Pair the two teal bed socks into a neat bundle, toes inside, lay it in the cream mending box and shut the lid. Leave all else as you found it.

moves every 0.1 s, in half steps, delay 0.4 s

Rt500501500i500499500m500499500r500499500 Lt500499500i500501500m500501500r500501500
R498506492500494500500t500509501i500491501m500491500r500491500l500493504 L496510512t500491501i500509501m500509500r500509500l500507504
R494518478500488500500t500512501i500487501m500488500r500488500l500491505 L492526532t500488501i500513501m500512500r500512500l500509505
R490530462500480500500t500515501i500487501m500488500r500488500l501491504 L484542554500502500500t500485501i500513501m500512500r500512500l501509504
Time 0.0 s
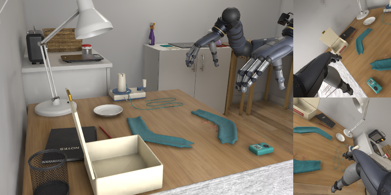C518 R560555529500600500401500489096t515488623i521606624m504606625r487607622l472604602e621548591 L576548422500600500599500511096t515512623i521394624m504394625r487393622l472396602e646541372

R488538452500472500500t500513500i500488500m500488500r500488500l501490504 L478554568500504500500t500487500i500512500m500512500r500512500l501510504
R486542448500470500500t500512500i500489500m500488500r500488500l500492502 L478562574t500488500i500511500m500512500r500512500l500508502
R486542446500470500500t500513500i500490500m500488500r500488500l500487501 L478564578500502500500t500487500i500510500m500512500r500512500l500513501
R488546448500470500500t500512500i500489500m500488500r500488500l500488500 L478566576t500488500i500511500m500512500r500512500l500512500
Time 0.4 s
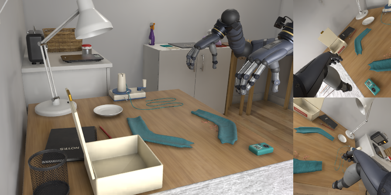C518 R559558526500600500401500483082t515498624i521594625m504596625r487596622l472597606e621549590 L575551427500600500599500510082t515502624i521406625m504404625r487404622l472403606e644542374

R488554450498470502500t500510500i500490500m500489500r500489500l500489500 L480570572500504502500t500490500i500510500m500511500r500511500l500511500
R490560458498476502500t500504499i500496499m500498499r500494500l500495500 L484572560t500496499i500504499m500502499r500506500l500505500
R492562468500482500500t502520495i500489497m500494498r500497500l500497500 L488570546t501481495i500511497m500506498r500504500l500503500e492528526
R496558478500488500500t500501500i500498500m500499500 L490562530t500499500i500502500m500501500
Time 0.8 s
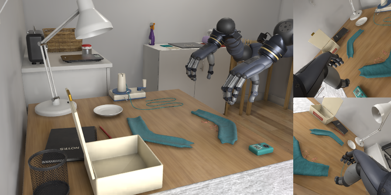C518 R556567515501600501408501462051t515515625i521580626m504581625r488581622l473582609e619552585 L570565443501600500600499508051t515485625i521420626m504419625r488419622l473418609e637548383

R498550484500492500500t501511498i500492499m500495500e508530492 L494552520t501489498i500507499m500505500r500501500
R498534492t499492502i500504501m500500501 L498532512t499508502i500496501m500500501
L500512506i500497501
hold
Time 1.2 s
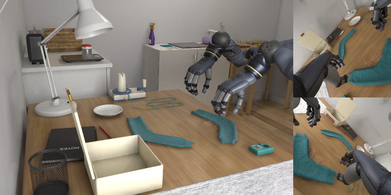C518 R554580507500600500415501447025t516530622i521568624m504572624r488573622l472575609e619558581 L566580455500600500600500507026t516470622i521432624m504428624r488428622l472425609e633555391

hold
R500502500 L500502500
R498514502 L498514498
R498530504 L498530498
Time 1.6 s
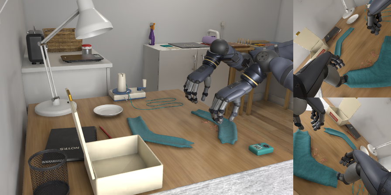C518 R553586505500600500417501445032t515524624i521571625m504571625r488572622l472574609e620562579 L565586457500600500600500507032t515476624i521429625m504429625r488428622l472426609e633558393

R496540506 L498540498500502500500
R496544504 L498544498
R498540504 L498540500
R500534502 L500534500
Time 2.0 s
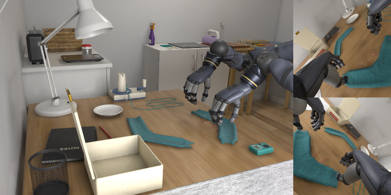C518 R553588505500600500417500445034t515523624i521572625m504572625r488572622l472574609e620562579 L565588457500600500600500507034t514478624i521429626m504429625r488428622l472426609e634559393

R500526500 L500524500
R500518500 L500518500
R500508500 L500510500
hold
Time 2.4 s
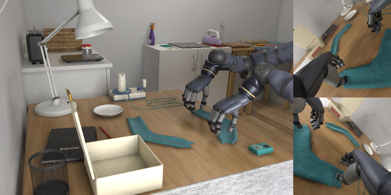C518 R553597506500600501417501445034t515523624i521572625m504572625r488572622l472574609e622566580 L565597457500600500600500506034t514478624i521429626m504429625r488428622l472426609e636563393

hold
hold
R500504500 L500504500
R500506500 L500506500
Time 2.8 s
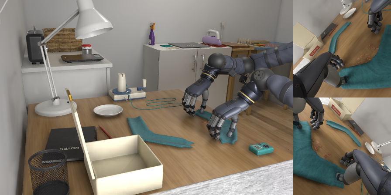C518 R553600506500600500417501445034t515523624i521572625m504572625r488572622l472574609e623567580 L565600457500600500600500506034t514478624i521429626m504429625r488428622l472426609e636565393

R500506500 L500506500
Rt500499500 Lt501500500
hold
hold
R502504502t500504500i500496500m500495500r500495500l500495500 L502504500t501496500i500506500m500505500r500505500l500505500
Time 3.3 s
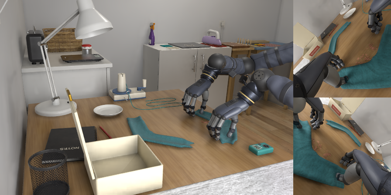C518 R553601506500600500417500445034t515523624i521572625m504572625r488572622l472574609e623567580 L565600457500600500600500506034t514478624i521429626m504429625r488428622l472426609e637566393

R504506502 L504506500
R506506504i500496500m500495500r500495500l500495500 L506506500i500506500m500505500r500505500l500505500
R504506504t500503500i500496500m500495500r500495500l500495500 L506506500t501496500i500506500m500505500r500505500l500505500
R504506504t501503500i500496500m500495500r500495500l500495500 L506506500i500506500m500505500r500505500l500505500
R504506504i500496500m500495500r500494500l500495500 L506506500t501497501i500506500m500505500r500505500l500505500
R504506504t500503500i500496500m500495500r500494500l500495500 L506504500t501497501i500506500m500505500r500505500l500505500
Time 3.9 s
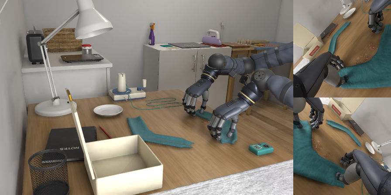C518 R553601506500600500417500445028t515525624i521569625m504568625r488568622l472570609e623568581 L565601457500600500600500506028t514476624i521433626m504432625r488432622l472430609e637566393

R506506502i500496500m500495500r500494500l500495500 L506506500t501497501i500506500m500505500r500505500l500505500
R506504502t500502501i500496500m500495500r500494500l500495500 L506506500t500496500i500507500m500505500r500505500l500505500
R504504504t500502501i500496500m500495500r500494500l501495500 L506506500t501495500i500507499m500505500r500505500l501505500
R504506504t501502501i500496500m500495500r500494500l501495500 L506506500t501495500i500508498m500505500r500505500l501505500
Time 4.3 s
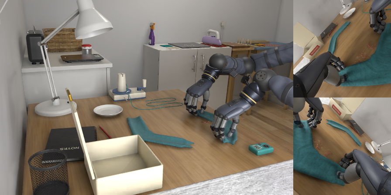C518 R554601507500600500417500445018t515529624i521564625m504562625r488562622l472564609e624568582 L566601457500600500600500506017t514471624i521440626m504438625r488438622l472436609e637566392

R506506504t500503500i500496500m500495500r500494500l500495500 L506506500t501495500m500505500r500506500l500505500
R506506504t500504500i500495500m500495500r500494500l500495500 L506506500t501495500m500505500r500506500l500505500
R504502504i500495500m500495500l500495500 L506504500t501494500m500506500r500505500l500505500
R502490502t500503501i500495500m500495500l500496500 L504490498t501497499i499503499m500502499l500504500
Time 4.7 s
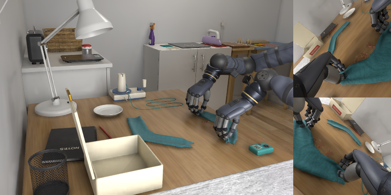C518 R555601508500600500417500445008t515534624i521559625m504556625r487554622l472558609e624568583 L568600457499600500600501506004t514466624i521448626m504444625r488444622l472442609e638566392

R500472500t500504500i500494499m500496499 L502472498t503479492i498513495m501507496e492482498
R500444500t501506500i500493499 L500446500t505463482i497521490m501511494e486470498
R502426500i500497499m500497498 L500428500t507453472i496527485m501514492e484464500
R496416498498498502500t502521492i498488495m501492496e484470496 L500420502500498500500
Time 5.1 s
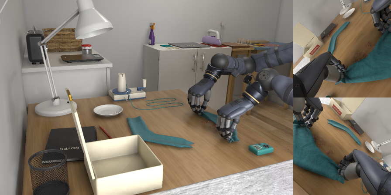C518 R556601508500600500417500445000t515538624i521554626m504551626r487547622l472552609e625568584 L569600457499600500600501506000t514463625i522450626m504449627r487451622l472448609e638566392

R490418496498496504500t505538481i497480491m502488494e482472490 L500418502498496502500
R474428490496492508500t508548470i497474486m502485491 L498426506496492508500
R456438482492488512500t508547471 L496438512492486512500m501514492
R444454480490484514500 L494456514490480516500
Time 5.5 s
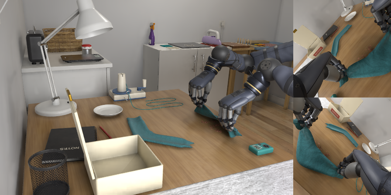C518 R556590508500600500417500445000t514537626i522551626m504549627r487547622l472549609e623563584 L569590457500600500600500506000t514462625i522450626m504451626r487453622l472451609e636561391

R442472478490482516500e484466490 L494472514490480516500
R454484480492486514500e488436512 L496484512492484514500
R466488484494490512500e490404524 L496488510494488510500
R478492494494494508500e496410524 L500494506496492506500
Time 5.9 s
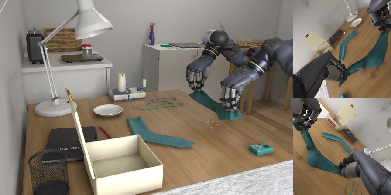C518 R550574506494600497420494440000t514541625i521549625m503549626r487547622l472549609e618558580 L568574458495600497599506512000t514460625i522450625m504450626r487453622l472451609e631554394

R488496502e502450516 L500498502
Re502486506
R500502502
hold
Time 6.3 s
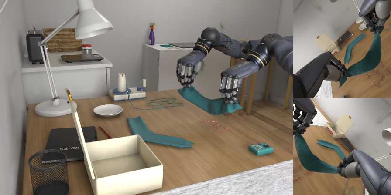C518 R540570501486598490428483432000t514541624i521549625m503549626r487547622l472549609e615545581 L567570460485598489596517524000t514460625i522450625m504450626r487453622l472451609e627551400

hold
hold
hold
hold
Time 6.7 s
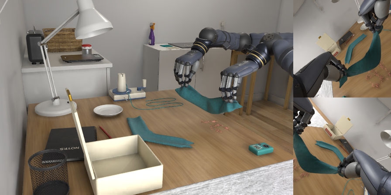C518 R538569501484598488429480432000t514541624i521548625m503549626r487547622l472549609e615538583 L567569461484598488595518525000t514460625i522450625m504450626r487453622l472451609e627551401

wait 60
B506500502
B517500505
B531500508
B542500511
B552501514
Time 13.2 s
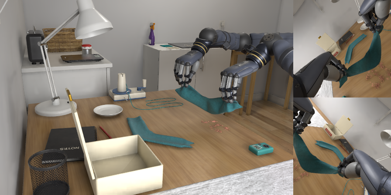C518 R538569501484598488429480432000t514541624i521548625m503549626r487547622l472549609e615538583 L567569461484598488595518525000t514460625i522450625m504450626r487453622l472451609e627551401

B558501517
B562501516
B563501516
R500500500 B562501516
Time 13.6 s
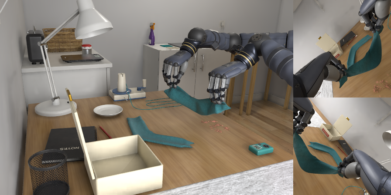C518 R524569496484598488431480430000t514541624i521548625m503549626r487547622l472549609e602538580 L553569455485598488594518527000t514460625i522450625m504450626r487453622l472451609e617551398

B556501515
B548501512
B538500509
B526500506
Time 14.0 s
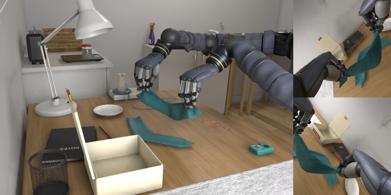C518 R497570482485598487435480427000t514541624i521548625m503549627r487547622l472549609e571538570 L528569444485598487593518532000t514460624i522450625m504450626r487453622l472451609e596551390

B512500504
hold
hold
hold
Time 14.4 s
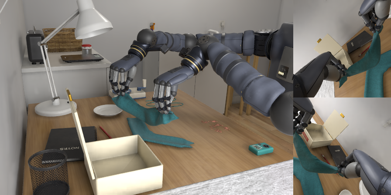C518 R478570472486598487437481425000t514541624i521548625m503549627r487547622l472549609e547538562 L510570435486598487592518535000t514460624i522450625m504450626r487453622l472451609e579551383

hold
hold
hold
hold
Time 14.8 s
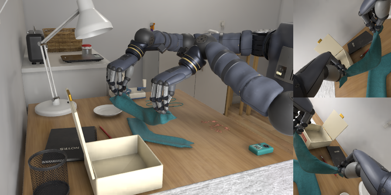C518 R477569471486598486438480424000t514541624i521548625m503549627r487547622l472549609e544538561 L510569434486598487592518536000t514460624i522450625m504450626r487453622l472451609e576551381

hold
hold
hold
hold
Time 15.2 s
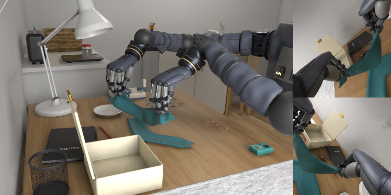C518 R477569471486598486437480424000t514541624i521548625m503549627r487547622l472549609e544538561 L510569434486598487592518536000t514460624i522450625m504450626r487453622l472451609e576551381

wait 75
R494502487498500504500 L494502487498500504500
R487506476495500505500 L485506476495500505500
R483512474493500507500 L481512472493500507500
R483514478493500507500 L481514477493500507500
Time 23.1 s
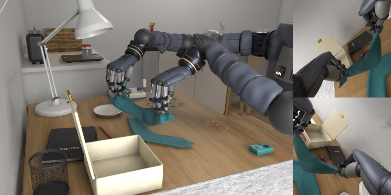C518 R477569471486598486437480424000t514541624i521548625m503549627r487547622l472549609e544538561 L510569434486598487592518536000t514460624i522450625m504450626r487453622l472451609e576551381

R486516486495500505500 L486516486495500505500
R491516493 L493516493498500504500
R502516502 L502516500500500500500
R513516510502500498500 L511516511502500498500
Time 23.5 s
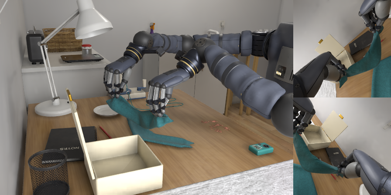C518 R474571467482597483438476425000t514541624i521548625m503549627r487547622l472549609e543540558 L507571430482597484591522535000t514460624i522450625m504450626r487453622l472451609e578552379

R522520521505500495500 L521520523505500495500
R529524530507500493500 L531524530507500493500
R536530535507500491500 L536530533507500491500
R538534535509500489500 L538534535509500491500
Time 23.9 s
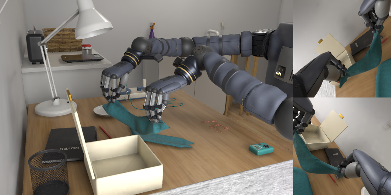C518 R472574465480596481439473426000t514541624i521548625m503549627r487547622l472549609e543542557 L505574428480596482590525534000t514460624i522450625m504450626r487453622l472451609e579553378

R540540537509500489500 L540540537509500489500e503524510
R540544537509500489500 L540544537512500487500e503524510
R538548535512500487500 L540546537512500487500
R536546533512500487500 L536546535510500487500
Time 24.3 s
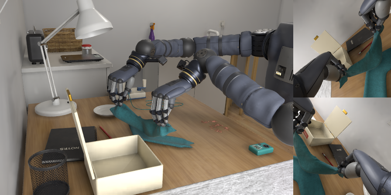C518 R478579471485598486438479425000t514541624i521548625m503549627r487547622l472549609e545543563 L511579434485598486592519535000t514460624i522450625m504450626r487453622l472451609e579557380

R533542530509500489500 L531544530509500489500
R527536525507500491500 L527538525507500493500
R520528519507500495500 L520526517505500495500
R513518512 L513516510
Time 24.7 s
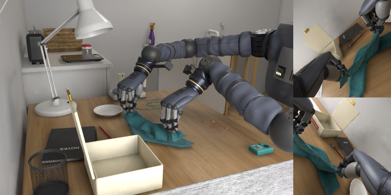C518 R487589479493600493436490424000t514542624i521548625m503549627r487547622l472549609e548545569 L520589442493600494593508537000t514460624i522450625m504450626r487453622l472451609e580563383

R505508505502500498500 L505508505502500498500
hold
hold
hold
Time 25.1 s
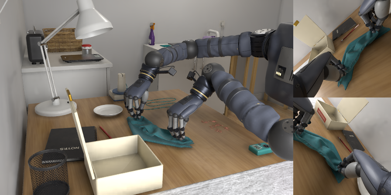C518 R493597485499600499436499423000t514542624i521549625m503549627r487547622l472549609e550546573 L526597448499600499593501537000t514460624i522450625m504450626r487453622l472451609e581569385

hold
hold
R495490495491500509500 L495490495493498511500
R489478491480502518500 L489478491485496520500
R484466486475504521500 L486466486481494526500
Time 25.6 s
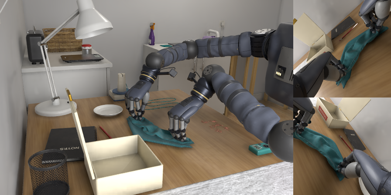C518 R494598486500600500436500423000t514542624i521549625m503550627r487547622l472549609e551547573 L527598448500600500593500537000t514460624i522450625m504450626r487453622l472451609e582570386

R478458479475504521500 L478456479478494528500e486468498
R473450475473504521500 L473450473480494528500e487464494
R471448472473502523500 L469448470480492528500e489468491
R469448470473502523500 L469450470480494530500e491470493
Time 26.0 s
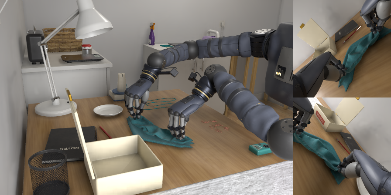C518 R492595484492599491435488425000t514542624i521549625m503549627r487547622l472549609e552547575 L525595447491599493592511538000t514460624i522450625m504450626r487453622l472451609e581568386

R469450470471502521500 L471450472480494530500e493470491
R471456472473502521500 L473454473482494528500e495474491
R473460477475502521500 L475460475485496526500e497478492
R480472483478502517500 L480472479485496524500e497482494
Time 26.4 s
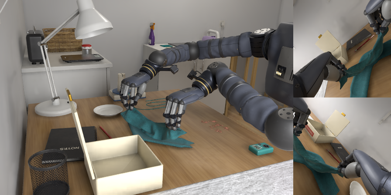C518 R485584478475593473438463431000t514542624i521548625m503549627r487547622l472549609e554549577 L518584440471593477585536539000t514460624i522451625m504450626r487453622l472451609e578562385

R487482488480500514500 L488482486487498521500e498490496
R493492495489500509500 L493492495
hold
hold
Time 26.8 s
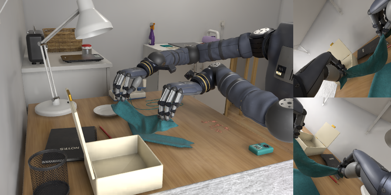C518 R479574472462581456444442441000t514542624i521548625m503549627r487547622l472549609e553553575 L512574434454581465574557536000t514460624i522451625m504450626r487453622l472451609e577556383

L502500500
hold
hold
hold
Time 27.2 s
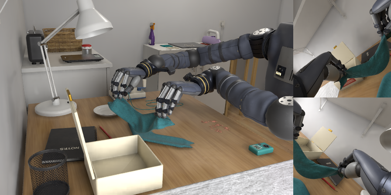C518 R477572470458576451447435445000t514542624i521548625m503549627r487547622l472549609e554558574 L510572433448576461569564534000t514460624i522451625m504450626r487453622l472451609e577555383

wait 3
R493506493496500498500 L493506491503498504500
R484514486495500495500 L486514484505496507500
R482522482495500495500 L482522482507496507500
R484526486495502495500 L486528484507496505500
R491530493497502496500 L493530491507496505500
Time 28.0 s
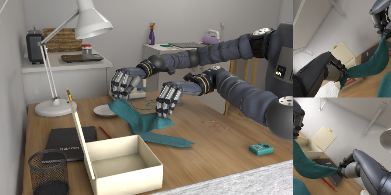C518 R477572470458576451447435445000t514542624i521548625m503549627r487547622l472549609e554558574 L510572433449577461569564534000t514460624i522451625m504450626r487453622l472451609e577555383

R500528502497500496500 L500528500507498505500
R513526512497500492500 L513526512510498503500
R525524523499502490500 L526522521514496502500
R534524532504502486500 L536524533516494498500e500524520
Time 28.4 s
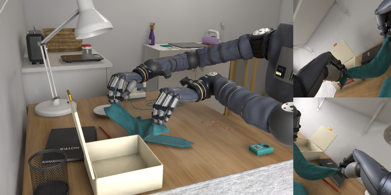C518 R474577467461576448445435448000t514542624i521548625m503549627r487547622l472549609e553559570 L507577430446576463565565539000t514460624i522451625m504450626r487453622l472451609e579558381

R540530539506502481500 L542530537519494494500e499526524
R541536541509502479500 L542536539521494491500e503532525
R542540539509502479500 L542540537524494489500e507538525
R540540537511502479500 L542538537524494489500
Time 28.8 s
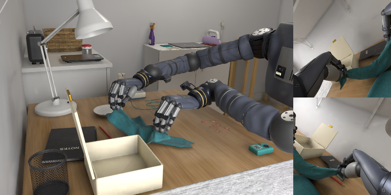C518 R476583469464577447441438449000t514542624i521548625m503549627r487547622l472549609e555562572 L509583432445577468563563545000t514460624i522451625m504450626r487453622l472451609e580563383

R538538537513502477500 L540538537522494489500e522560533
R533528530512500481500 L532528532518496488500e538580539
R525518523509500489500 L524520521511498489500e540574537
R513510512505500495500 L513510510505500495500e524542521
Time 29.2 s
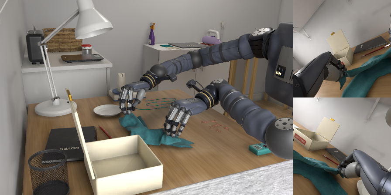C518 R485590478475584452432450447000t514542624i521548625m503549627r487547622l472549609e559559580 L518590440451585479564551557000t514460624i522451625m504450626r487453622l472451609e581570388

R504504502
hold
L498500500
hold
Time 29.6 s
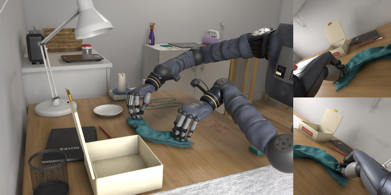C518 R493597485486590460426463444000t514542624i522549625m503550627r487547622l472549609e562556585 L526597447459591489566537565000t514460624i522450625m504450626r487453622l472451609e587584395

hold
R504496502t508542474i497476487m502485491 L503496504t508457473e512518514
R505490505t505531484i498486493m501492494r500505500l499504500 L505492507t506468483i497517491m500507495r500496500l499496500e523534527
R507484507t502505496i500504500m500507499r500511500l499512501 L507486507t503492495i499496499m500494498r499485501l499489501e526538533
R500502498t501486500i501515500m501513500r499521502l500518500 L500500498500500500500t502511500i499490499m500487500r500484500l500483500
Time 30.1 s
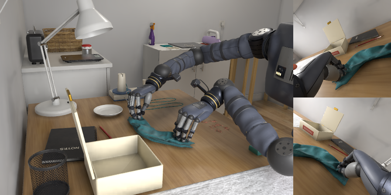C518 R493598485487591460425464444000t514542624i522549625m503550627r487547622l472549609e562556585 L526598448460591489566537565000t514460624i522450625m504450626r487453622l472451609e588586396

R497506494t503483501i500516500m501514499r500515500l501512500 L497496494t502515501i499483500m501485500r501490499l501485500
Rt502482502i500514499m501511499l501507499 Lt502518502i499485500m501488501r501493499l501492499
Rt500493501i500505500m500505500l501504500 Lt500507500i500493500m500495500l501496500
Rt500499500m500501500 Lt500501500
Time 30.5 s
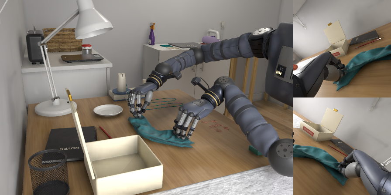C518 R494596487487591460425464444000t513543623i521552626m502552626r487552622l471554610e563555586 L526596448459591489566538565000t513458623i522448625m503448625r487447622l471446610e590588398

Rt500502500i500498500 Li500502500m500501500l500499500
hold
hold
R498496500 L496500498503508492500
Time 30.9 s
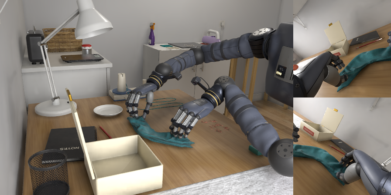C518 R494596486487591460425464444027t515525625i521568625m504567625r487566622l472568609e563556586 L526595448458590489565538565027t516474624i521432625m504432625r488434621l472432609e590588398

R500488502 L497496496504518484500
R502478502 L497488494506526481500
R506468503 L496480498506530483500
R507456507 L498476500504532484500
R507450509 L498476498502532484500
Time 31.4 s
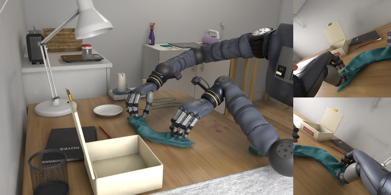C518 R494596486487591460425464444024t515527625i521566625m504566625r487567622l473569610e563556586 L526595448460591490568537564025t515473624i521434625m504433625r488433621l472431609e590588398

R510458517504502498500 L496482500499532488500e497476471
R511474529509506495500 L490490501497530492500
R511482540511510493500 L486496502497530494500
R513484542511510493500 L483498504497534496500
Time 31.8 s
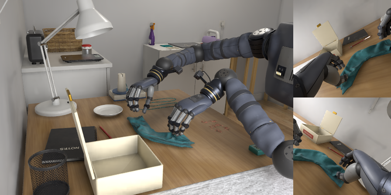C518 R495589487487591460425464444024t515527625i521566625m504566625r487567622l473569610e563553587 L525592448472596501584524549024t515473624i521434625m504433625r488433621l472431609e590585392

R513484544513510494500 L483498504495536495500
R513484542513512494500 L485498504495534493500
R513484542513512494500 L483498506495534493500
R513484544513510494500 L483498506495534493500
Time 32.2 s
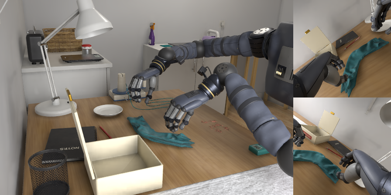C518 R497583493488593465422469445024t515527625i521566625m504566625r487567622l473569610e565548591 L524589448480598505594518528024t515473624i521434625m504433625r488433621l472431609e589581387

R513482544513510492500 L483498504497534494500
R513482544513512492500 L483498504497536496500
R513482544513512494500 L483498504495536495500
R513484544513510494500 L485498504495534493500
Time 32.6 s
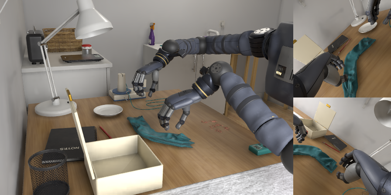C518 R500579503489596475416478450024t515527625i521566625m504566625r487567622l473569610e569544595 L520589449486599505599514501024t515473624i521434625m504433625r488433621l472431609e589577383

R511484544513510494500 L485496506497534494500e487474494
R511484544513512492500 L483498506497534494500
R511484540513510494500 L485498504495532495500
R512486536511508495500 L487498505497530496500
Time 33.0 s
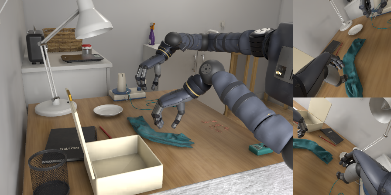C518 R503576513493599485411487456024t515527625i521566625m504566625r487567622l473569610e572540598 L517589450492600504596509474024t515473624i521434625m504433625r488433621l472431609e588574381

R511490529509508495500 L489498505497524496500
R507492523507506495500 L492498503498518498500
R502494514504504497500 L496500502498510498500
L498500500
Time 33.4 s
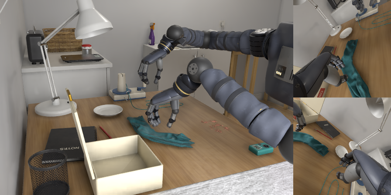C518 R506572523497600495408495462024t515527625i521566625m504566625r487567622l473569610e575538600 L514588451497600502587503451024t515473624i521434625m504433625r488433621l472431609e584568380

hold
hold
L502520502500502500500t500506500i500493500m500493500r500493500l500493500
L503540504500504500500t500515500i500485500m500485500r500485500l500486500
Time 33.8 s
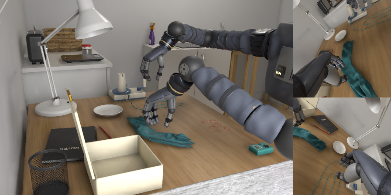C518 R507570528500600500406500466024t515527625i521566625m504566625r487567622l473569610e576536601 L512588452500600500579500439024t515473624i521434625m504433625r488433621l472431609e582566382

L503550504500504500500t500516500i500484500m500484500r500484500l501487500
L502548502
L502538500500502500500l500495500
L502526500t500502500
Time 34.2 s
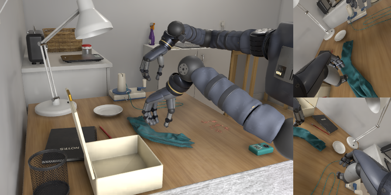C518 R507570528500600500406500466024t515527625i521566625m504566625r487567622l473569610e576536601 L512589452500600500579500439027t515474624i521432625m504432625r488432621l472429609e582567382

L500514500r500499500
hold
hold
hold
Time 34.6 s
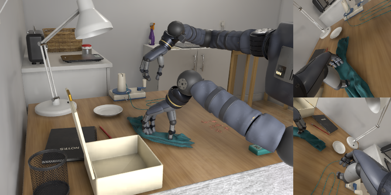C518 R507570528500600500406500466024t515527625i521566625m504566625r487567622l473569610e576536601 L513599453501600500577500437058t515490624i521416625m504416625r488416621l473415609e585571382

Li500499500
Lt500494500i500505500m500505500r500505500l500504500
hold
R500500500 Li500505500r500505500
Lt500496500i500505500m500504500r500505500l500503500
Lt500496500m500504500r500505500l500503500
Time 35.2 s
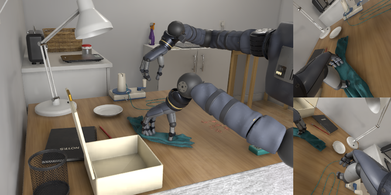C518 R507570528500600500406500466024t515527625i521566625m504566625r487567622l473569610e576536601 L513600453500600500577500437059t515490624i521417625m504416625r488415621l472413610e585572382

Lt500496500i500505500m500504500r500505500l500503500
Lt500496500i500504500m500504500r500505500l500503500
Lt500496500i500504500m500504500r500505500l500503500
Lt500496500i500504500m500504501r500505500l500503500
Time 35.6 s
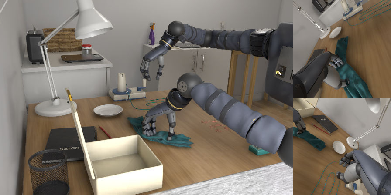C518 R507570528500600500406500466024t515527625i521566625m504566625r487567622l473569610e576536601 L513600453500600500577500437049t515486624i521422625m504421625r488421622l472418610e585572382

Lt500495500i500504500m500504501r500505500l500503500
Lt500495500i500504500m500504500r500505500l500504500
Lt500495500i500504500m500505500r500505500
Lt500495500i500504500m500505500r500505500l500504500
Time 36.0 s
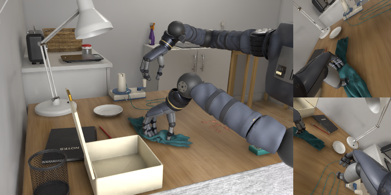C518 R507570528500600500406500466024t515527625i521566625m504566625r487567622l473569610e576536601 L513600453500600500577500437041t515483624i521426625m504426625r488428622l472422610e585572382

Lt500495500i500504500m500504500r500505500l500505500
Lt500495500i500504500m500504500r500505500l500505500
Lt500494500i500504500m500504500r500505500l500506500
Lt500494499i500504500m500504500r500505500l501506500
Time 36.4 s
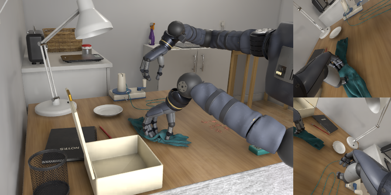C518 R507570528500600500406500466024t515527625i521566625m504566625r487567622l473569610e576536601 L513600453500600500577500437032t515479625i521431625m504432625r488434622l472427610e585572382

Lt500494499i500505500m500504500r500505500l501506500
Lt501494500i500505500m500504501r500505500l500506500
Li500505500m500504500r500506500l500506500
Lt500496500i500505500m500504500r500506500l500506500
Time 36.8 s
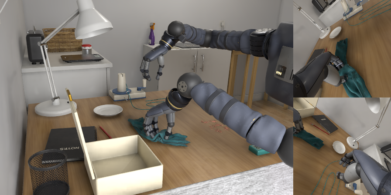C518 R507570528500600500406500466024t515527625i521566625m504566625r487567622l473569610e576536601 L513600453500600500577500437022t515474625i521436625m504437625r488440622l472433610e585572383

Lt500494500i500505500m500505500r500506499l500506499
Lt500493500i500506500r500505499l500506499
Lt500492499i500507499m500505500l500506500
Lt501497499i500508499m500505500
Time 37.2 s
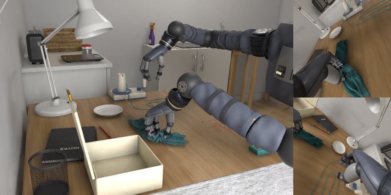C518 R507570528500600500406500466024t515527625i521566625m504566625r487567622l473569610e576536601 L513600453500600500577500437012t515468625i521441626m504442625r488446622l472441610e585572383

Li500508498m500506499
Li500503499m500507499
Lt502477493i499510496m500505497
Lt505461483i498518491m501508494
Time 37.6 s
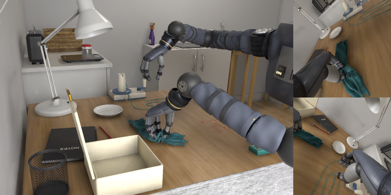C518 R507570528500600500406500466024t515527625i521566625m504566625r487567622l473569610e576536601 L513600453500600500577500437006t514467626i521445626m504446626r488452622l472448609e585572383

Lt507450471i498526486m501512492
L500498498t507452472
L500484500
L500460500m496513493
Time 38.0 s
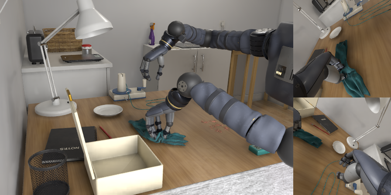C518 R507570528500600500406500466024t515527625i521566625m504566625r487567622l473569610e576536601 L513600453500600500577500436004t514467625i521448626m504449626r488453621l472451609e585572383

L502434500
L506418503498500504500
L511412507493504507500
L521412511486506512500
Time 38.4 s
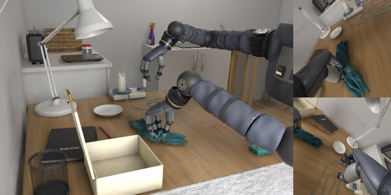C518 R507570528500600500406500466024t515527625i521566625m504566625r487567622l473569610e576536601 L513598453501600500577499437002t515465625i521448626m509448626r488453621l472451609e585571382

L530416516480508518500
L536426520477510521500
L536434520477512521500
L534442518477510519500e481452506
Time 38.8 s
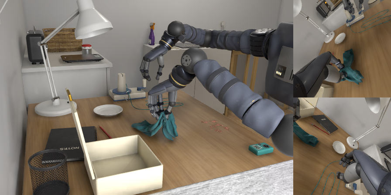C518 R507570528500600500406500466024t515527625i521566625m504566625r487567622l473569610e576536601 L514580454497600497576500435002t515465625i521448626m509448626r488453621l472451609e581564382

L530450516480508518500
L525460513484508516500
L519470510486506512500
L511480505491504507500
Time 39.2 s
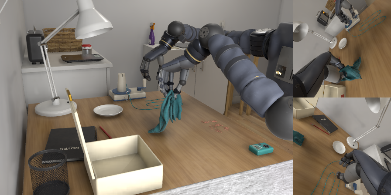C518 R507570528500600500406500466024t515527625i521566625m504566625r487567622l473569610e576536601 L521564457480596481571501430002t516465625i521448626m509448626r488453621l472451609e576555383

hold
hold
hold
hold
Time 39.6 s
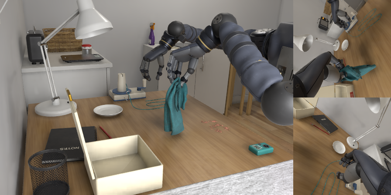C518 R507570528500600500406500466024t515527625i521566625m504566625r487567622l473569610e576536601 L525556459469591471568500426002t516465625i521448626m509448626r488453621l472451609e574547385

L502500500
hold
hold
hold
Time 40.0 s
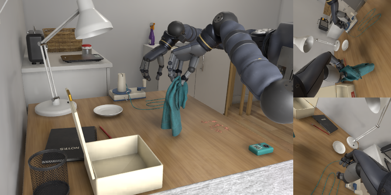C518 R507570528500600500406500466024t515527625i521566625m504566625r487567622l473569610e576536601 L526556459468590471567500426002t516465625i521448626m509448626r488453621l472451609e573546385

hold
hold
hold
hold
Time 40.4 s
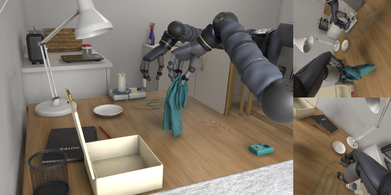C518 R507570528500600500406500466024t515527625i521566625m504566625r487567622l473569610e576536601 L526556459468590471567500426002t516465625i521448626m509448626r488453621l472451609e573546385

hold
hold
hold
L491516511
L479532522
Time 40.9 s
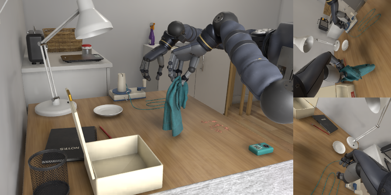C518 R507570528500600500406500466024t515527625i521566625m504566625r487567622l473569610e576536601 L526556459468590471567500426002t516465625i521448626m509448626r488453621l472451609e573546385

L470538535
L463534542
L462532544
L462532544
L463538542
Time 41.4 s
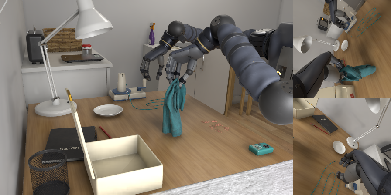C518 R507570528500600500406500466024t515527625i521566625m504566625r487567622l473569610e576536601 L524559461468590471567500426002t516465625i521448626m509448626r488453621l472451609e573548387

L465542538
L467544536
L469540537
L474536531
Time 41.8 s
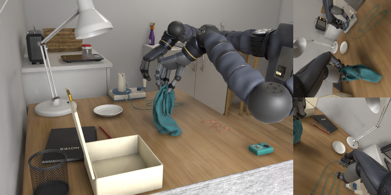C518 R507570528500600500406500466024t515527625i521566625m504566625r487567622l473569610e576536601 L515566471469590471567499426002t516465625i521448626m509448626r488453621l472451609e570550396

L479528524
L488516513
hold
L500498500
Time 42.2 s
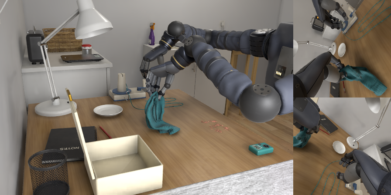C518 R507570528500600500406500466024t515527625i521566625m504566625r487567622l473569610e576536601 L508576479469590471567499426002t516465625i521448626m509448626r488453621l472451609e568553404

hold
hold
hold
hold
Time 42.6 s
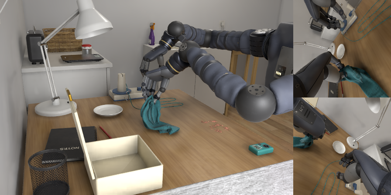C518 R507570528500600500406500466024t515527625i521566625m504566625r487567622l473569610e576536601 L505580482468590471567500426002t516465625i521448626m509448626r488453621l472451609e568555407

hold
L511512489507496495500
L523526477514490488500
L530532469518486482500
L534530466523484481500
L536530466523484481500e527534457
L534530466523484481500e529532457
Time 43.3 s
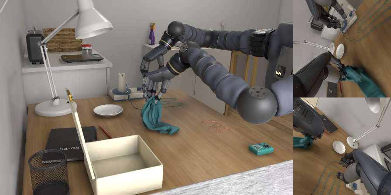C518 R507570528500600500406500466024t515527625i521566625m504566625r487567622l473569610e576536601 L507581481471592473569500428002t516465625i521448626m509448626r488453621l472451609e568556406

L534530468521486480500
L534530468518486482500
L527526473514488488500
L521520480511492491500
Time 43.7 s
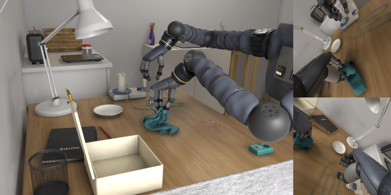C518 R507570528500600500406500466024t515527625i521566625m504566625r487567622l473569610e576536601 L515588474487598486577501436002t515465625i521448626m509448626r488453621l472451609e573564398

L511510489
L504504497
hold
hold
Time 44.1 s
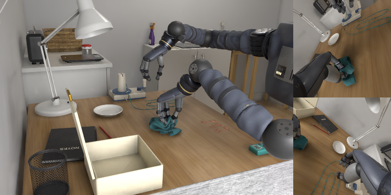C518 R507570528500600500406500466024t515527625i521566625m504566625r487567622l473569610e576536601 L521594469499600498583500444002t515465625i521448626m509448626r488453621l472451609e580571390

Le495484491
Le487458478
Le483440472
Le483434474
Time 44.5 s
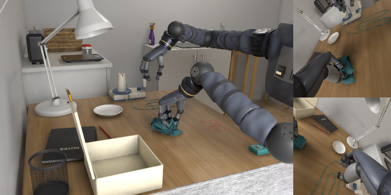C518 R507570528500600500406500466024t515527625i521566625m504566625r487567622l473569610e576536601 L523595468500600500583500445002t515465625i521448626m509448626r488453621l472451609e582572388

Le485430478
Le486430482
Le488430486
Le491448493
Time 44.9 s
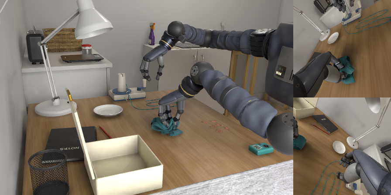C518 R507570528500600500406500466024t515527625i521566625m504566625r487567622l473569610e576536601 L523595468500600500583500445002t515465625i521448626m509448626r488453621l472451609e580565385

hold
hold
Lt506454473
L504498497t505459478i498522489m496511494r500498501l500498500
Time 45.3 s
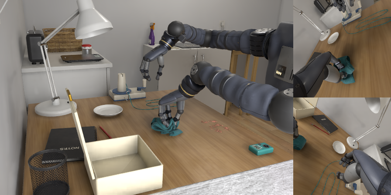C518 R507570528500600500406500466024t515527625i521566625m504566625r487567622l473569610e576536601 L522595468500600500583500445002t515465625i521448626m509448626r488453621l472451609e576550381

L507496493t502479491i500503497m496500497r499491501l499493500
L507490491t501503498i500489499m498488499r499479502l499482501
L507482493t500511500i500485500m499486500r500485500l500481500
L502468496t500514501i499487499m499487500r501492499l501488499
L500454498500498498500m499494500r501496499l501495499e496470498
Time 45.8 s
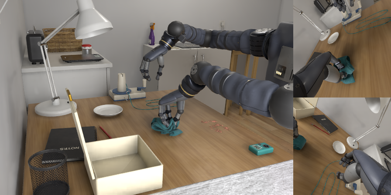C518 R507570528500600500406500466024t515527625i521566625m504566625r487567622l473569610e576536601 L523595468500600500583500445002t515465625i521448626m507447626r488452622l472450609e576547380

L496446502500488498500t500503500i500498500e491464505
L493450505500476500500t500499500i500501500m500501500e486468516
L491470507500470500500t500499500
L487488506500466500500i500501500
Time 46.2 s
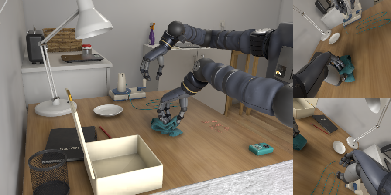C518 R507570528500600500406500466024t515527625i521566625m504566625r487567622l473569610e576536601 L524591466500600500583500445025t515473624i521433626m504433625r487435622l472431609e577545378

L487496505500464500500
L487498505498464500500
L487500505498464500500
L487498506500464500500
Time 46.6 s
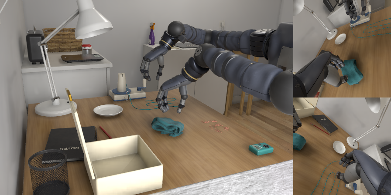C518 R507570528500600500406500466024t515527625i521566625m504566625r487567622l473569610e576537601 L523581467500600500591500458029t515475624i521431625m504431625r488432622l472430609e574539381

L489498507500464500500
L489498507500464500500
L489498507500464500500e485490537
L487498506498464500500
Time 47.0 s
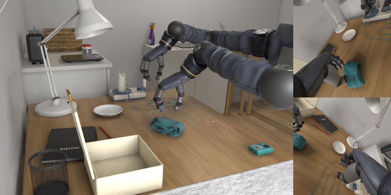C518 R507570528500600500406500466024t515527625i521566625m504566625r487567622l473569610e576537601 L520581468501600500599499484028t515475624i521432625m504432625r488432622l472430609e571538387

L487498506498464500500
L489498507500464500500
L489498505500466500500
L489498505500468500500
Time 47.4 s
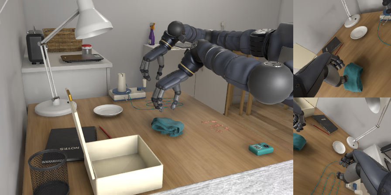C518 R507570528500600500406500466024t515527625i521566625m504566625r487567622l473569610e576536601 L517580469501600501599499511028t515475624i521432625m504432625r488432622l472430609e568537395

L491498505500472500500
L494498503500480500500
L496500502498488502500
hold
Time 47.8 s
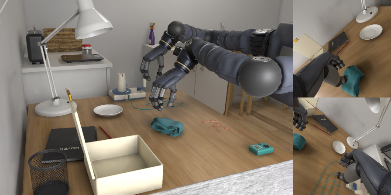C518 R507570528500600500406500466024t515527625i521566625m504566625r487567622l473569610e576536601 L515580471501600500593499537028t515475624i521432625m504432625r488432622l472430609e565537403

L500500500500500500500
hold
Lt500505500i500495500m500495500r500495500l500495500
L502504498500494500500t500513500i500487500m500487500r500488500l500486500
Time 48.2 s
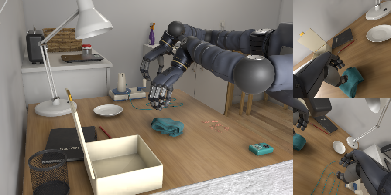C518 R507570528500600500406500466024t515527625i521566625m504566625r487567622l473569610e576536601 L513580471501600500586499551028t515475624i521432625m504432625r488432622l472430609e564537409

L504508497500486500500t500520500i500480500m500481500r500480500l500480499
L506514497500480500500t500524500i500476500m500477500r500481501l500478496e499492510
L509516495500476500500t500525499i500476499m500475500r500474499l500480493e496478516
L509518495500472500500e496478520
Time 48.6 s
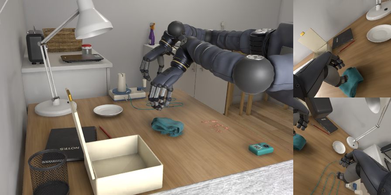C518 R507570528500600500406500466024t515527625i521566625m504566625r487567622l473569610e576536601 L513580471501600500586499551031t515476624i521430625m504430625r488430622l472428609e564537409

L511520495500468500500e498486518
L509518495500470500500
L509522493500472500500
L507538495500480500500
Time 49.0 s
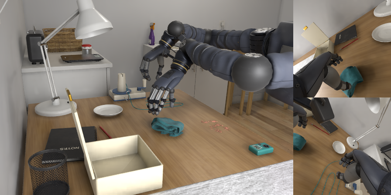C518 R507570528500600500406500466024t515527625i521566625m504566625r487567622l473569610e576536601 L514582471500600500578500563087t515504625i521401626m504403626r488404623l472401605e564535411

L504548498498488500500
L502550500
L500542500
L500532500
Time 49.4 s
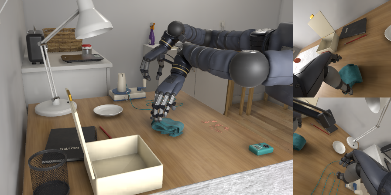C518 R507570528500600500406500466024t515527625i521566625m504566625r487567622l473569610e576536601 L516587470500600501562499579096t515512623i521394624m504394625r488393621l472397603e563535415

L502522500
L502512500
L500504500
hold
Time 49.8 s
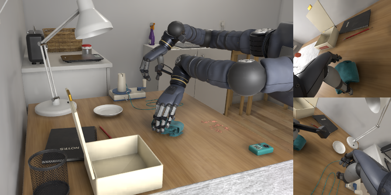C518 R507570528500600500406500466024t515527625i521566625m504566625r487567622l473569610e576536601 L517597469500600500557500582096t515512623i521394624m504394625r488393621l472397603e564541417

hold
Lt500492501i500504501m500504500r500505500l500503502
Lt500484501i500512501m500512500r500512500l500510505
Lt500485501i500514501m500512500r500512500
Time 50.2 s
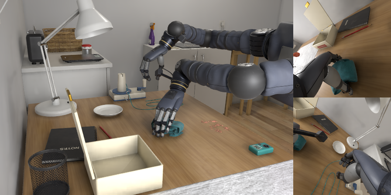C518 R507570528500600500406500466024t515527625i521566625m504566625r487567622l473569610e576536601 L517600469500600500558500582096t515512623i521394624m504394625r488393621l472397603e564543417

Lt500488500i500511500m500512500r500512500l501510504
Lt500487500i500511500m500512500r500512500l501511502
Lt500487500i500511500m500512500r500512500l500510501
Lt500487500i500510500m500512500r500512500l500512500
Lt500490500i500511500m500512500r500512500l500511500
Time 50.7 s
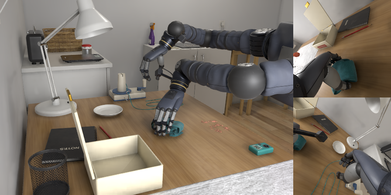C518 R507570528500600500406500466024t515527625i521566625m504566625r487567622l473569610e576536601 L517600469500600500558500582074t515496624i521408626m504406625r488406621l472406607e564543417

Lt500491500i500512500m500512500r500512500l500512500
Lt500491500i500513500m500512500r500512500l500512500
Lt500497500i500503500m500505500r500506500l500505500
Lt502483495i500510497m500505498r500506500l500505500
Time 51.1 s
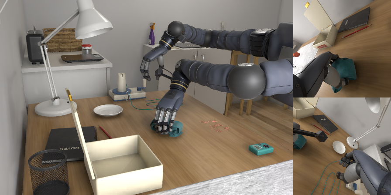C518 R507570528500600500406500466024t515527625i521566625m504566625r487567622l473569610e576536601 L517600469500600500558500582045t515481624i521421626m504421625r488421622l473421609e564543417

Lt504467487i500519494m501509497r500506500l500504500
Lt505460480i499524491m501512496
L500498498t504472485r500504500l500503500
L498482496502502500500t503477489i499517494m500507498r500503500l500503500
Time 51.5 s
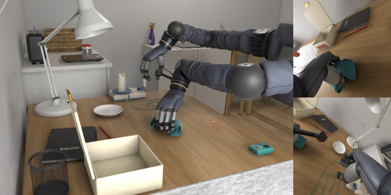C518 R507570528500600500406500466024t515527625i521566625m504566625r487567622l473569610e576536601 L517600469500600500558500582025t515473625i521433626m504433625r488434622l473433609e564543417

L495462491502504500500t502481491i500516495m500506498r500503500l500503500
L494438485500506500500t502486494i500514496m500505499r500503500l500503500
L491420479500508500500t501492497i500511497m500504499r500503500l500503500
Re500498500 L488410470500512498500t500496499i500508498m500503500e502424468
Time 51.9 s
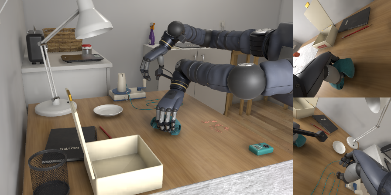C518 R507570528500600500406500466024t515527625i521566625m504566625r487567622l473569610e576536601 L517600469500600500558500582003t516457620i520439624m505439623r488440622l472438609e564543417

L481410459500514498500t500499500i500507499m500502500r500502500l500502500e507402463
L473424442500516500500t499500501i500505499e514420447
L465446425500520500500t499501501r500502500e520456432
L458470412500522500500t499501500i500503499m500501500l500501500e523484424
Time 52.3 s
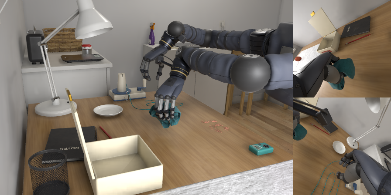C518 R507570528500600500406500466024t515527625i521566625m504566625r487567622l473569610e576536601 L515585466500600501562499578004t516459621i520440625m504440624r488444622l472442609e564537413

L455488406500520500500e525496426
L455498406500520500500t500501500i500501500e527504431
L455500406500520500500e528516433
L455502406500520500500
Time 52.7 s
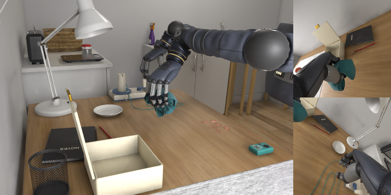C518 R507570528500600500406500466024t515527625i521566625m504566625r487567622l473569610e576536601 L508571452501600500572499569007t516463623i521442625m504441625r488445622l472443609e566521401

L455504404500520502500
L455502406500520502500
L459502408500520500500t500500501
L464502419500518500500
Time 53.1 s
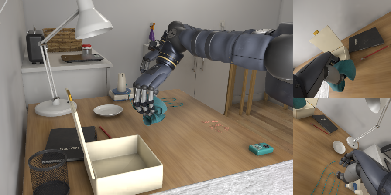C518 R507570528500600500406500466024t515527625i521566625m504566625r487567622l473569610e576536601 L498570432501600500582499557009t515465624i521442625m504441625r488446622l472444609e572522387

L466502429500516502500e515502480
L473500444500512502500r500501500l500501500
L481498457500508502500
L491500479
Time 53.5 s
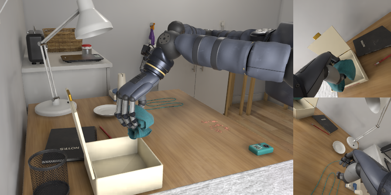C518 R507570528500600500406500466024t515527625i521566625m504566625r487567622l473569610e576536601 L489571411501600500589499545009t515466624i521442625m504441625r488446622l472444609e577525377

L497500494
Lr500501500
hold
L500500500
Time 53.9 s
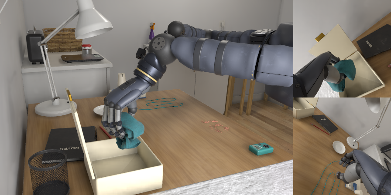C518 R507570528500600500406500466024t515527625i521566625m504566625r487567622l473569610e576537601 L484571400501600500593499537010t515466625i521442625m504441625r488447622l472445609e579526374

Li500502500
Lm500501500
Ll501501500
Lt500498499
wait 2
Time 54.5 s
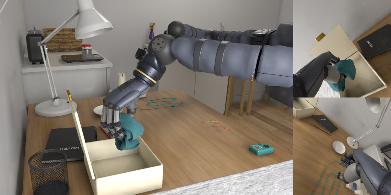C518 R507570528500600500406500466024t515527625i521566625m504566625r487567622l473569610e576537601 L483571400500600500593500537009t515466625i521442626m504441625r488448622l472445609e579526373

L500520500
L500546500
L500568500
L500578500
L500578500
L500572502e500528504
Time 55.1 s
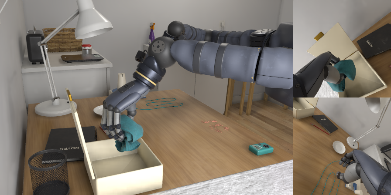C518 R507570528500600500406500466024t515527625i521566625m504566625r487567622l473569610e576537601 L483574400500600500593500537008t516465624i521443626m504442625r488448622l473446609e579527373

L500558502
L500542500
L500526498
hold
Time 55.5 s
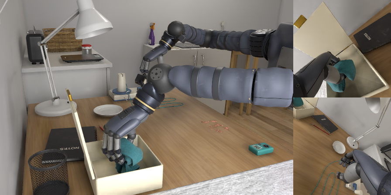C518 R507570528500600500406500466024t515527625i521566625m504566625r487567622l473569610e576537601 L483590400500600500593500537008t516465624i521443626m504442625r488448622l473446609e579535374

hold
hold
hold
L500498500t499500500i501500500r500499500l499499500
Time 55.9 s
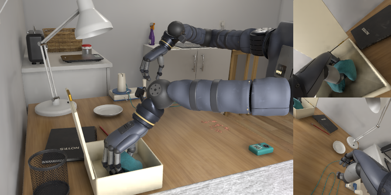C518 R507570528500600500406500466024t515527625i521566625m504566625r487567622l473569610e576535601 L483598400500600500593500537008t516465624i521443626m504442625r488448622l473446609e579539375

L500496500t499506501i501493501m500493501r499491501l498491501
L500494500t499515501i500484501m500484501r499479501l498481501
L500492500t500518500i500481499m500484500r500476500l499478500
L502478500m500488500r501484499l501484499
L502460500l502491499
L504436500m500497500r500498499
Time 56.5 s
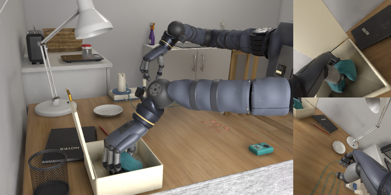C518 R507570528500600500406500466024t515527625i521566625m504566625r487567622l473569610e576535601 L483598400500600500593500537012t515467624i521441626m504440625r487445622l472443610e579539375

L504416500
L502404500498500504500e505450495
L496400500495500509500e507450495
L489402495492500519500e511458491
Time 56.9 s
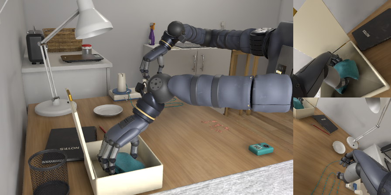C518 R507570528500600500406500466024t515527625i521566625m504566625r487567622l473569610e576535601 L483593400500600500593500537047t515484625i521422625m504423626r488422622l472421610e579537374

L481410490491500527500
L477424487488500531500
L475432489488500533500
L473436489486500533500
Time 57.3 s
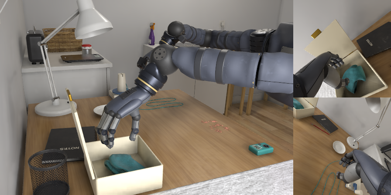C518 R507570528500600500406500466024t515527625i521566625m504566625r487567622l473569610e576536601 L483574400497600498593504537048t515485624i521422625m504422626r487421621l472419609e580528372

L475440489486500533500
L477444491488500531500e507488495
L481452490491500527500
L485462492491500521500
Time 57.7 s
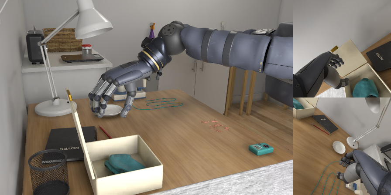C518 R507570528500600500406500466024t515527625i521566625m504566625r487567622l473569610e576536601 L478556398475596490589527536048t515485624i521422625m504421626r487421621l472419609e582522370

L487472494494500515500
L492484497
hold
hold
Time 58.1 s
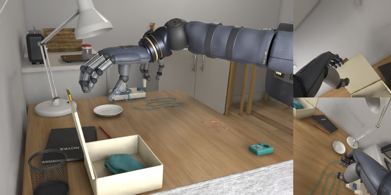C518 R507570528500600500406500466024t515527625i521566625m504566625r487567622l473569610e576536601 L472543395454587482581549533049t515485624i521422625m504421626r487421621l472419609e583520369

L481504492
L458508483
L444512479
L444518477e474508535
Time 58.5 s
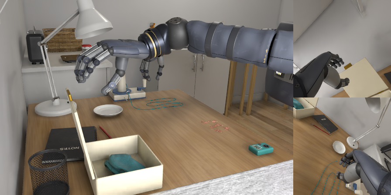C518 R507570528500600500406500466024t515527625i521566625m504566625r487567622l473569610e576536601 L470539394448583479577556531049t515485624i521422625m504421626r487421621l472419609e583520369

L466536484500498502500e483514522
L491554495
L517554506
L537540513
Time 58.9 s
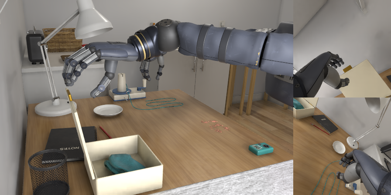C518 R507570528500600500406500466024t515527625i521566625m504566625r487567622l473569610e576536601 L463541391449583480577555531049t515485624i521422625m504421626r487421621l472419609e580522374

L552520520
L559502525
L563500526498500500500e528492467
L564504524498500502500e528492469
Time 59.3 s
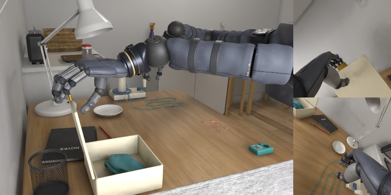C518 R507570528500600500406500466024t515527625i521566625m504566625r487567622l473569610e576536601 L459551390448583479577556532049t515485624i521422625m504421626r487421621l472419609e578526375

L562514524
L559522525500500502500
L556532523498500504500
L552540520498500504500
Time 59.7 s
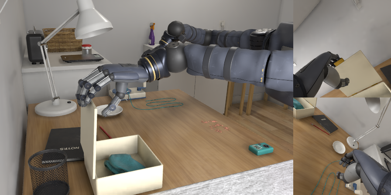C518 R507570528500600500406500466024t515527625i521566625m504566625r487567622l473569610e576536601 L472553395448582479576557531049t515485624i521421625m504421626r487421621l472419609e584527368

L548546520498500504500
L544550519498500504500e511522489
L540552517500500504500e507522495
L537552515500500504500e509526493
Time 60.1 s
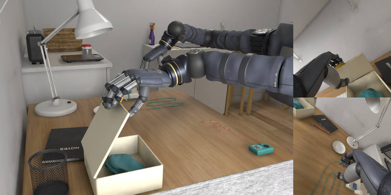C518 R507570528500600500406500466024t515527625i521566625m504566625r487567622l473569610e576536601 L484557400445581478575559531049t515485624i521421625m504421626r487421621l472419609e589529363

L529546512498500504500e507526495
L523540509e502522500
L521540509e502520500
L519538508500500502500e502518500
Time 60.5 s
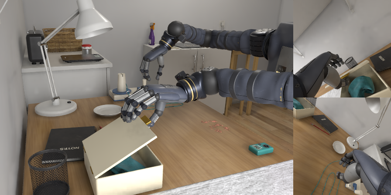C518 R507570528500600500406500466024t515527625i521566625m504566625r487567622l473569610e576536601 L494568404443578477572562530049t515485624i521421625m504421626r487421621l472419609e591534360

L519538508
L523534511
L529526512
L535518514
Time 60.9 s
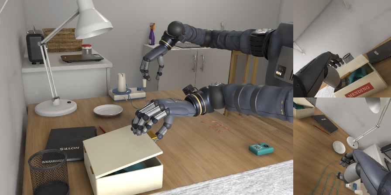C518 R507570528500600500406500466024t515527625i521566625m504566625r487567622l473569610e576536601 L500577406441577476571564529049t515485624i521421625m504421626r487421621l472419609e592540360

L544502517
L552482518e507492493
L559462513e512480487
L564448506
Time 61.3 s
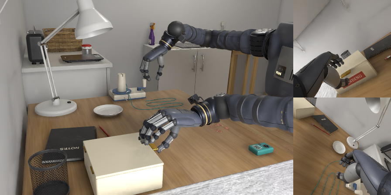C518 R507570528500600500406500466024t515527625i521566625m504566625r487567622l473569610e576536601 L505584408440577476571564529049t515485624i521421625m504421626r487421621l472419609e593544360

L559444499
L549448496
L535458496
L527470497
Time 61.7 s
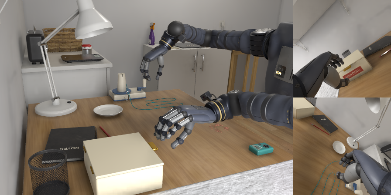C518 R507570528500600500406500466024t515527625i521566625m504566625r487567622l473569610e576536601 L516581412440576476571564529049t515485624i521421625m504421626r487421621l472419609e594543358

L514482498
Le500488498
hold
hold
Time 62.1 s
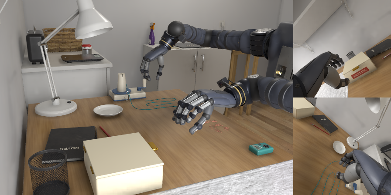C518 R507570528500600500406500466024t515527625i521566625m504566625r487567622l473569610e576536601 L526570412440577476571564529049t515485624i521421625m504421626r487421621l472419609e599539354

hold
hold
hold
hold
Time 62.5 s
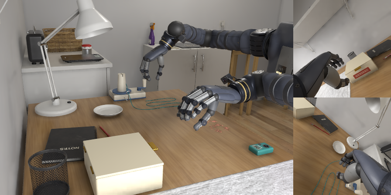C518 R507570528500600500406500466024t515527625i521566625m504566625r487567622l473569610e576536601 L528568411441577476571564529049t515485624i521421625m504421626r487421621l472419609e600537354

hold
hold
hold
hold
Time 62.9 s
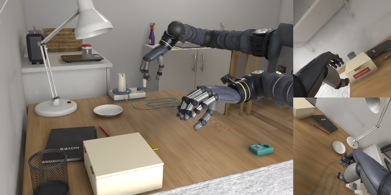C518 R507570528500600500406500466024t515527625i521566625m504566625r487567622l473569610e576536601 L528568411441577476571564529049t515485624i521421625m504421626r487421621l472419609e600537354

hold
hold
hold
hold
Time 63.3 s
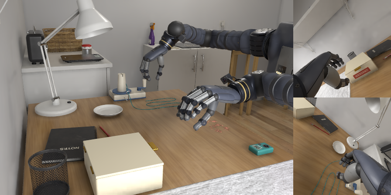C518 R507570528500600500406500466024t515527625i521566625m504566625r487567622l473569610e576536601 L528568411441577476571564529049t515485624i521421625m504421626r487421621l472419609e600537354

done
